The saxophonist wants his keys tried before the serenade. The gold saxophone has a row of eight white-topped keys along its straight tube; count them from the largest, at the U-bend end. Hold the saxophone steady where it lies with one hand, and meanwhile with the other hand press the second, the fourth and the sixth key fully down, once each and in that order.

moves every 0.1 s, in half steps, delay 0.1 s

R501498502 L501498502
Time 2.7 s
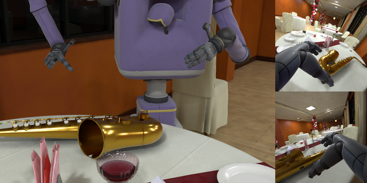C518 R418581569554551434441468426083t517489604i526592607m507592607e385500609 L545566540417555503503499600083t517511604i526408607m507408607e619572621

Rt509506502i500503499m500503499
Rt536528499i500511497m500511497
Rt550554486i500527488m500527488
R502496504t538572469i500527486m500527486
Rt502574460i500521486m500521486
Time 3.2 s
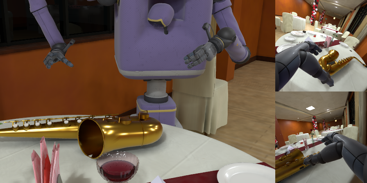C518 R418581569554551434441468426076t551513604i526604603m507604603e385500609 L545566540417555503503499600083t517511604i526408607m507408607e619572621

Rt484551469i500511491m500511491
Rt483523487i500507494m500507494
Rt491506498i500500501m500500501
Rt494501501i500480515m500480515
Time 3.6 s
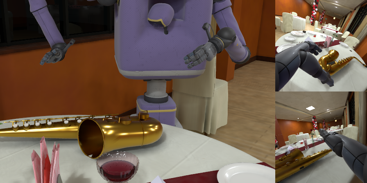C518 R418581569554551434441468426026t556585564i526627588m507627588e385500609 L545566540417555503503499600083t517511604i526408607m507408607e619572621

Rt495499503i500446525m500446525
Rt492499502i500427516m500427516
Rt495498502i500440504m500440504
Rt496499500
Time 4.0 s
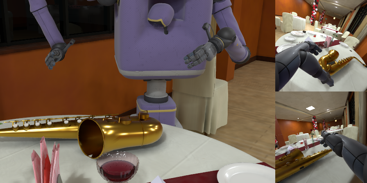C518 R418581569554551434441468426000t548585567i526566613m507566613e385500609 L545566540417555503503499600083t517511604i526408607m507408607e619572621

Ri500487496m500487496
Ri500492497m500492497
Rt499500500
Lt500502499i500498499m500498499
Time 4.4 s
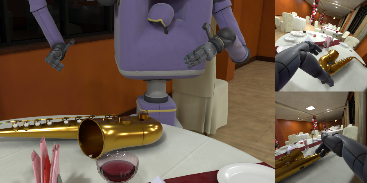C518 R418581569554551434441468426000t545584567i526543608m507543608e385500609 L545566540417555503503499600083t517511604i526408607m507408607e619572621

Lt500508497i500492496m500492496
Lt499513492i500485491m500485491
Lt499516489i500484488m500484489
Lt499513489i500487489m500490492
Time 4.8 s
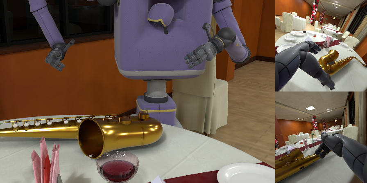C518 R418581569554551434441468426000t544584567i526541607m507541607e385500609 L545566540417555503503499600083t516521599i526397601m507397601e619572621

Lm500492494
Li500496497m500496497
Lt501501498
Lt501500500i500501501m500501501
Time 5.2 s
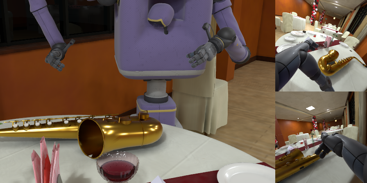C518 R418581569554551434441468426000t544584567i526541607m507541607e385500609 L545566540417555503503499600083t516531591i526388593m507388593e619572621

R505496497 L501498502497502499500t501494506i500505504m500505504
R510494493499502503500 L499498498492504498500t500496504i500505504m500505504
R514492483498502505500 L495500496486506496500t500497503i500505504m500505504
R519492476499504507500 L493500492483510493500t500499501i500505504m500505504
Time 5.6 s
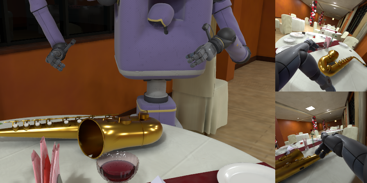C518 R419580568553552433440467427000t544584567i526541607m507541607e385500609 L545566539417556503505503600083t517527594i526392596m507392596e619572620

R527490470500504509500 L489500488479512491500t500499501i500505503m500505503
R530486463499506510500 L487502484474514489500t500498501i500503502m500503502
R533484460499506512500 L484504484471516488500t500497502
R533486460499506512500 L486504483469516489500i500502501m500501501
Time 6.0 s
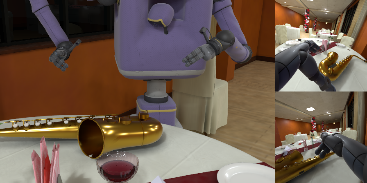C518 R424578560547555431440462429000t544585567i526541607m507541607e385500609 L542567536422562501516519597083t517525596i526397600m507397600e620571617

R534486457499506512500 L484504484469516489500t500489505i500511503m500506502
R532486458499506512500 L484504484471518488500t500498501i500502501m500501501
R533486460499506512500 L484502484471518488500t500501500i500498499m500498499
R532486458499506512500 L484502484470516487500
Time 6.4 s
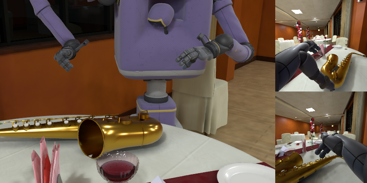C518 R432576549538559429441457432000t544585567i526541607m507541607e385505609 L538569531428569495533540586083t517520599i526400601m507400601e620567610

R534486459499506512500 L484502484468516488500
R533486460499506512500 L484502484469516489500
R532486458499506512500 L484504484471516488500
R534484457499506512500 L484504484471516488500
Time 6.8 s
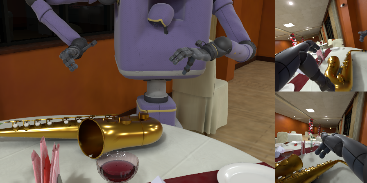C518 R438574539529562427441451435000t544585567i526541607m507541607e385514610 L535570527433574487547554570083t517522598i526397600m507397600e619565605

R533486460499506512500 L484504484471518488500
R533486460499506512500 L485504485470518487500
R532486458497506511500 L485504485468516488500
R532486458498506513500 L485504485469516489500
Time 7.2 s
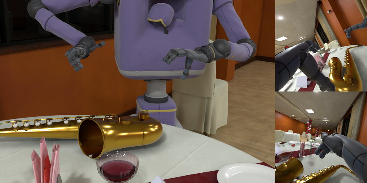C518 R445572529520564426443446438000t544584567i526541607m507541607e389528608 L531571522438576479560563550083t517522598i526397600m507397600e616563600

R532486458499506512500 L484504484469516489500
R533486460499506512500 L484504484470516487500
R533486460499506512500 L485504485470518487500
R532486458499506512500 L485504485468518488500
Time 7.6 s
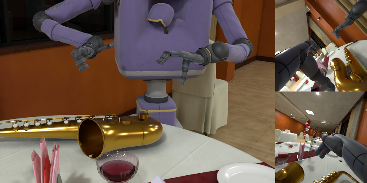C518 R451570521512565425445442440000t544585567i526541607m507541607e393537605 L528573519441576471569565530083t517522598i526397600m507397600e612562596

R534486457499506512500 L484504484469516489500
R533486460499506512500 L484504484471516488500
R530488463499506510500 L488504486473516487500
R526488468498504508500 L489502488476512490500
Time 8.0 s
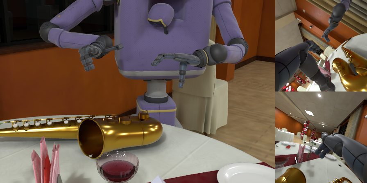C518 R458567511503566425447437443000t544584567i526541607m507541607e402548597 L524574514443573462577563506083t517522598i526397600m507397600e606561593

R522490477499504507500 L491502491480510493500
R515492485 L495500496485508494500
R509494491499502503500 L497498499
L500498500497500499500
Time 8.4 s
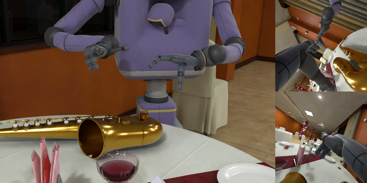C518 R461566506499566425448435444000t544585567i526541607m507541607e409552592 L523575512444571457580559493083t517522598i526397600m507397600e602560590

hold
hold
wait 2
L502496504
R503496505 L503494505
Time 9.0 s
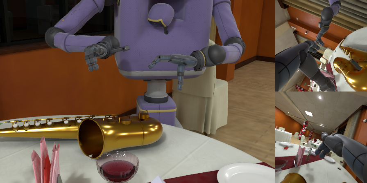C518 R461566506498565424449434445000t544585567i526541607m507541607e409553592 L522575512444571456581559492083t517522598i526397600m507397600e601560590

hold
R502496504
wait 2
R501498502 L502498504
R501506502e504514503 L501508502e491514500
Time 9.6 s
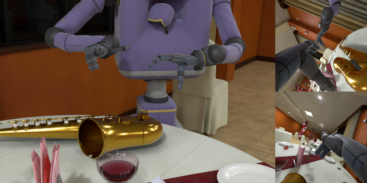C518 R462566506498565424449435445000t544585567i526541607m507541607e409553592 L523575512444571456581559492083t517522598i526397600m507397600e602560590

R501520502e507536508 L501522502e483534502
R501536502e508554511 L501536502e481552506
R501546502e510562510 L501546502e482556505
R501548502e510560510 L501548502e486556503
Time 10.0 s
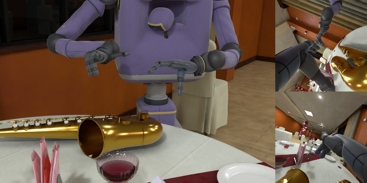C518 R462572506498566425449435444000t544585567i526541607m507541607e410559593 L523581512444571456580559492083t517522598i526397600m507397600e599566591

R502542504e507556505 L502542504e491552500
R502538504e506552503 L502538504500500500500e495550498
R501538502e505552502 L501538502e496548497
R503538501e505552502 L501540502e496548497
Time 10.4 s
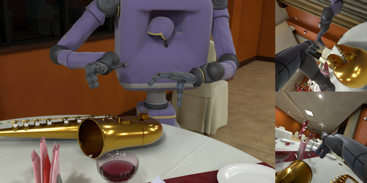C518 R462584506498566425449435444000t544585567i526541607m507541607e412575595 L523593512444571456581559492083t517522598i526397600m507397600e597581592

R501536502e505550502 L501536502e498548496
R502536504e504550503 L502536504e498548496
R502534504e504550503 L502534504e498548496
R501530502e506550503 L501530502e500548496
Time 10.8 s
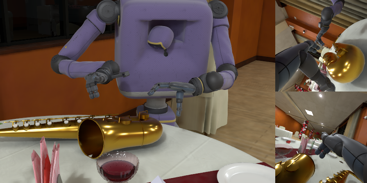C518 R462592506498566424449435444000t544585567i526541607m507541607e412583596 L523601512444571456581559493083t517522598i526397600m507397600e597589592

R499522503e505550502 L501522502e501546493
Re506534503 Le500528496
hold
hold
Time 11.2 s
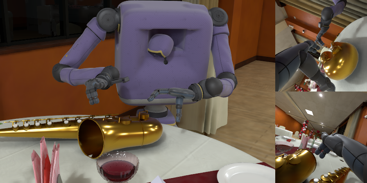C518 R462596506498566425449435444000t544585567i526541607m507541607e413592597 L523605512444571456581559493083t517522598i526397600m507397600e597599591

hold
hold
L496510500
L490520499
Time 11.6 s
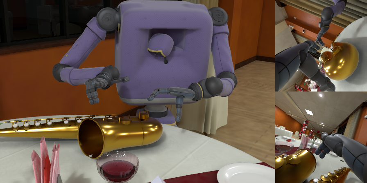C518 R462596506498566424449435445000t544584567i526541607m507541607e413592597 L523605512444571456581559492083t517522598i526397600m507397600e597598591

L484532495500502500500
L477538492
L472542490
L471540493e475492486
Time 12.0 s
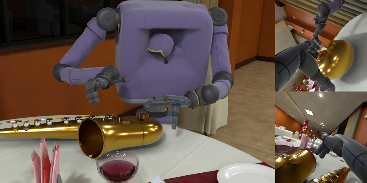C518 R462596506498566424449435445000t544585567i526541607m507541607e413592597 L518613510444571457580559492083t517522598i526397600m507397600e593598590

L474534494500502500500e486488483
L479528495e490486481
L485520497e490488485
L490512499e493490490
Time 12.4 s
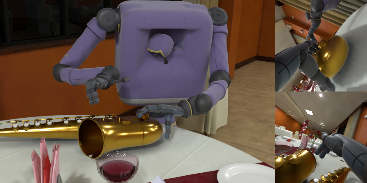C518 R462596506498566424449435445000t544585567i526541607m507541607e413593597 L513620508444571458580559491083t517522598i526397600m507397600e589596587

R502498504 L496506500
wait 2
L502496504
hold
Lt500498501i500504503m500504503
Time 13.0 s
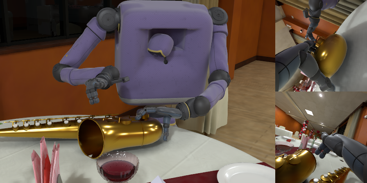C518 R462596506498566424449435445000t544585567i526541607m507541607e413592597 L512622508444571457580559491083t517522598i526397600m507397600e588595586

L501498502t500495503
L500500500i500504503m500504503e503494494
Li500505503m500505503e506492490
L501498502i500505503m500505503
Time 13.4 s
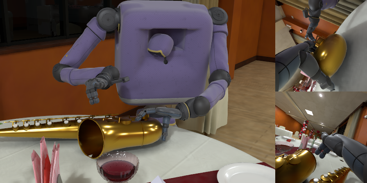C518 R462596506498566425449435445000t544585567i526541607m507541607e413593597 L511622508444571457580559491083t516518601i526402603m507402603e588595586

L499498503t500499501i500503502m500505503
Lt500502498i500498499m500505502
Lt500504497m500505501
hold
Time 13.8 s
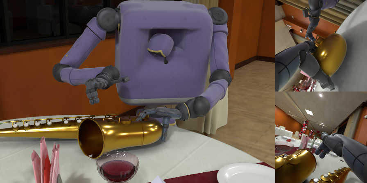C518 R462596506498566424449435445000t544585567i526541607m507541607e414593597 L511622508444571458580559491083t517518601i526405605m507405605e589594585

Lt500502499
Li500499500m500499500
Lt500497502i500503501m500501501
Lt500496502
Li500504501
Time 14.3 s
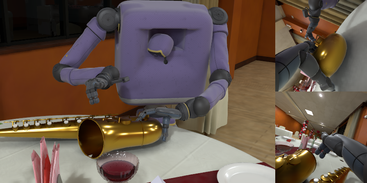C518 R462596506498566424449435445000t544585567i526541607m507541607e414593597 L511622508444571458580559491083t517519600i526406605m507406605e589594585

L502500504t500496501i500504501m500502501
Lt500497501i500505501m500503501
hold
Li500504501
Lt500499500
hold
R500504504 L502498504i500504501m500502501
R500514509 L502494504
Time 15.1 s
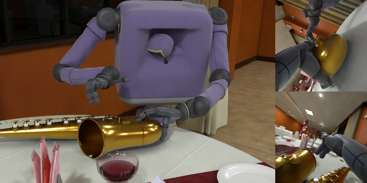C518 R462596506498566424449435445000t544585567i526541607m507541607e414593597 L511622508443571458580559491083t516513602i526408606m507408606e589594585

R499524512 Lt500498501i500505501m500503501
R500534513503500501500
R500538513
R501538511
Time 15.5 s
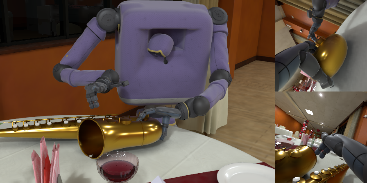C518 R461601508498566425449435444000t544584567i526541607m507541607e413593600 L511622508444571458580559491083t516513602i526409606m507409606e589595585

R501532506
R500522504502502499500
R500518504
R502516504500500500500
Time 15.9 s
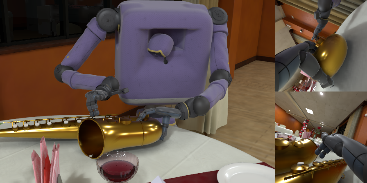C518 R461609509498567426448436444000t544585567i526541607m507541607e414595602 L511622508444571458580559491083t517513602i526409606m507409606e589595585

R502514504
R502510504
R502510504
R501508502
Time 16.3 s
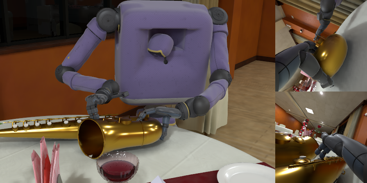C518 R461612510498567426448435444000t544585567i526541607m507541607e415595603 L511622508444571458580559491083t517513602i526409606m507409606e589594585

R501506502m500499499
R499506503
Rm500498499
Rm500497499 L501496502
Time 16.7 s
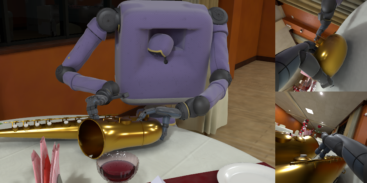C518 R461613509498566425448435444000t544585567i526543607m507543607e415596603 L511622508444571458580559491083t517512602i526409606m507409606e589594585

R499502503
R499490503m500496498
R499476503 L501492502
R491468500500504500500m500496498
R478466496500508500500
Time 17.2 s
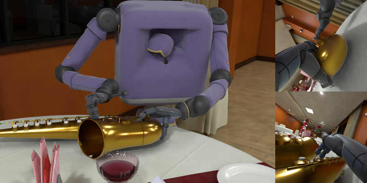C518 R461610510497567426448436444000t544584567i526541607m507541607e415595603 L511622508444571458581559491083t517513602i526410607m507410607e589594585

R456474490498512501500m500499500
R437482484497514499500m500501500
R425494484497518499500
R427502483498518501500
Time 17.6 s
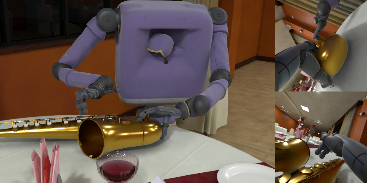C518 R449606507491566426443435450000t544585567i526540607m507540607e411592602 L511621508444571458580559491083t517513602i526410607m507410607e589594585

R445514487498514501500
R464520492498510501500
R483520498500506500500
R496516502
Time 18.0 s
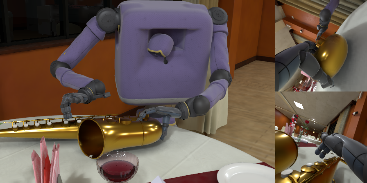C518 R438610504483565426439434456000t544585567i526541607m507541607e409591603 L511621508444571458580559491083t517513602i526410607m507410607e589594585

R502512504 Lt498498500
R502510504
R502510504
R502510504
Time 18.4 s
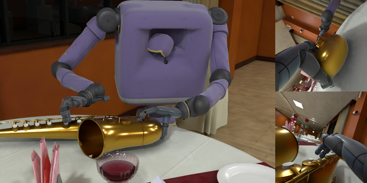C518 R438613504483566427438435456000t544585567i526541607m507541607e410591604 L511621508443571458580559491083t517513602i526410607m507410607e589594585

hold
Rm500499500
hold
hold
R501486502m500498499
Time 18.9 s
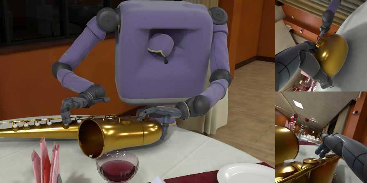C518 R438614504483565426438435456000t544585567i526542607m507542607e411592604 L511621508443571458580559491083t517513602i526410607m507410607e589594585

R498472501
R488464499m500498499
R474468498498502501500e478476494
R451476494498504501500
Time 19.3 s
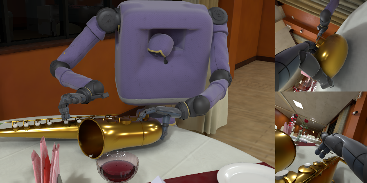C518 R436609504483566427438435456000t544585567i526540607m507540607e409590604 L511621508443571458580559491083t517513602i526410607m507410607e589594585

R431482490498504501500m500501500
R424494489498504501500m500501500
R426506490498504501500m500501500
R443514492498504501500m500499500
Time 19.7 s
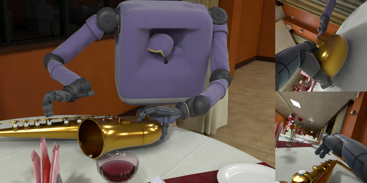C518 R419607501480565426437434459000t544585567i526541607m507541607e401581605 L511621508443571458580559491083t516513602i526410607m507410607e589594585

R464520497m500499500
R484520500
R496516502
R503512505
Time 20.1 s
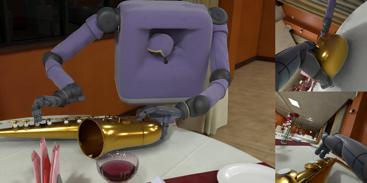C518 R414612500479564426437433460000t544585567i526540607m507540607e401581605 L511621508443571458580559491083t516513602i526410607m507410607e589594585

R503510505
R502510504m500500499
R501508502
R501506502
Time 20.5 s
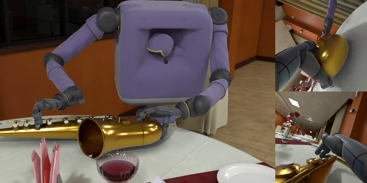C518 R414614500479564426437433460000t544585567i526541607m507541607e402583606 L511621508443571458580559491083t516513602i526410607m507410607e589594585

hold
hold
L501496502
R499498503m500498499
R500486504
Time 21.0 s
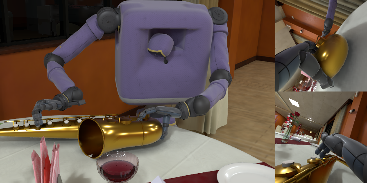C518 R414614500479564426437433460000t544585567i526541607m507542607e402583606 L511621508443571458580559491083t516513602i526410607m507410607e589594585

R500466504
R503436510
R507414517m500499500
R509410529
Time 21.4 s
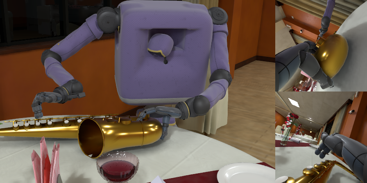C518 R414605501479564426437434460000t544585567i526540606m507540606e399579606 L511621508443571458580559491083t516513602i526410607m507410607e589594585

R512418539m500501500e466442505
R513436541
R511456533
R506476519
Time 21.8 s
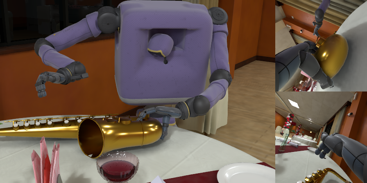C518 R417590509479564426437433460000t544585567i526541607m507541607e392567607 L511621508443571458580559491083t516513602i526410607m507410607e589594585

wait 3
Lt500499501i500502500
Lt500499500i500499500
Lt500502499i500498500m500498500
Lt500504498i500495498m500495498
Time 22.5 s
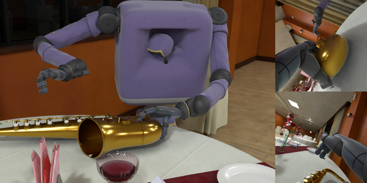C518 R417588510479564426437433460000t544585567i526541607m507541607e391565608 L511621508443571458580559491083t516514602i526410607m507410607e589594585

Lt501509496i500486492m500488494
Lt501511493i500486492m500486491
Lt500505497m500490494
Lt500502498
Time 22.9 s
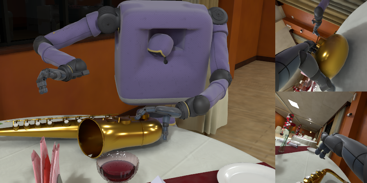C518 R417589510479564426437433460000t544585567i526541607m507541607e391565608 L511621508444571457580559491083t517525596i526396599m507396599e589594585

Li500499499
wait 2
L502496504
L504494503
L506492503
L510486506
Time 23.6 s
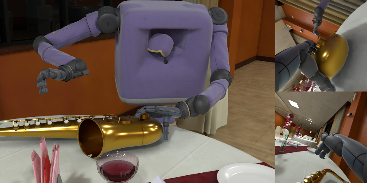C518 R417589510479564426437433460000t544585567i526541607m507541607e391565608 L512621508444571457580559491083t517524596i526395598m507395598e590594585

L515480508
L523470508
L529460512e541496500
L537448514
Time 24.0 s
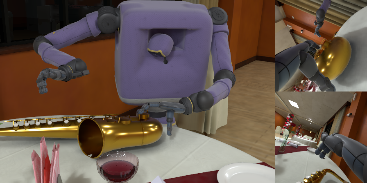C518 R417589510479564426437433460000t544585567i526541607m507541607e391565608 L515616509444571457581559491083t517524596i526395598m507395598e594595586

L548436517
L553428519
L553428519
L547436515
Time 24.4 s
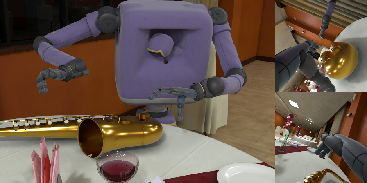C518 R417588510479564426437433460000t544585567i526541607m507541607e391565608 L525602512444571457581559491083t517524596i526395598m507395598e606593587

L536450512
L524468510
hold
hold
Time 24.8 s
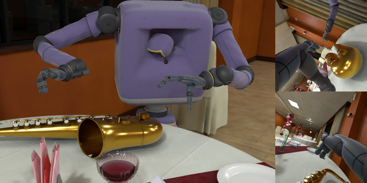C518 R417589510479564426437433460000t544585567i526541607m507541607e391565608 L532594515444571458581559491083t517524596i526395598m507395598e615591588

L501498502
hold
hold
hold
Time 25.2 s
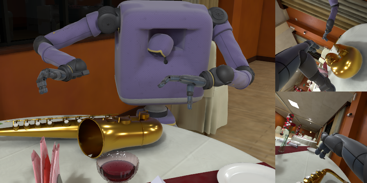C518 R417589510479564426437433460000t544585567i526541607m507541607e391565608 L532594515444571458580559491083t517524596i526395598m507395598e615591588

hold
hold
hold
hold
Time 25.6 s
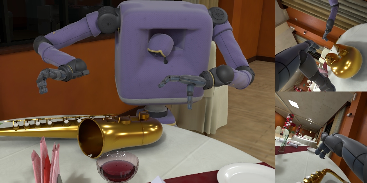C518 R417589510479564426437433460000t544585567i526541607m507541607e391565608 L532594515444571458580559491083t517524596i526395598m507395598e615591588

done
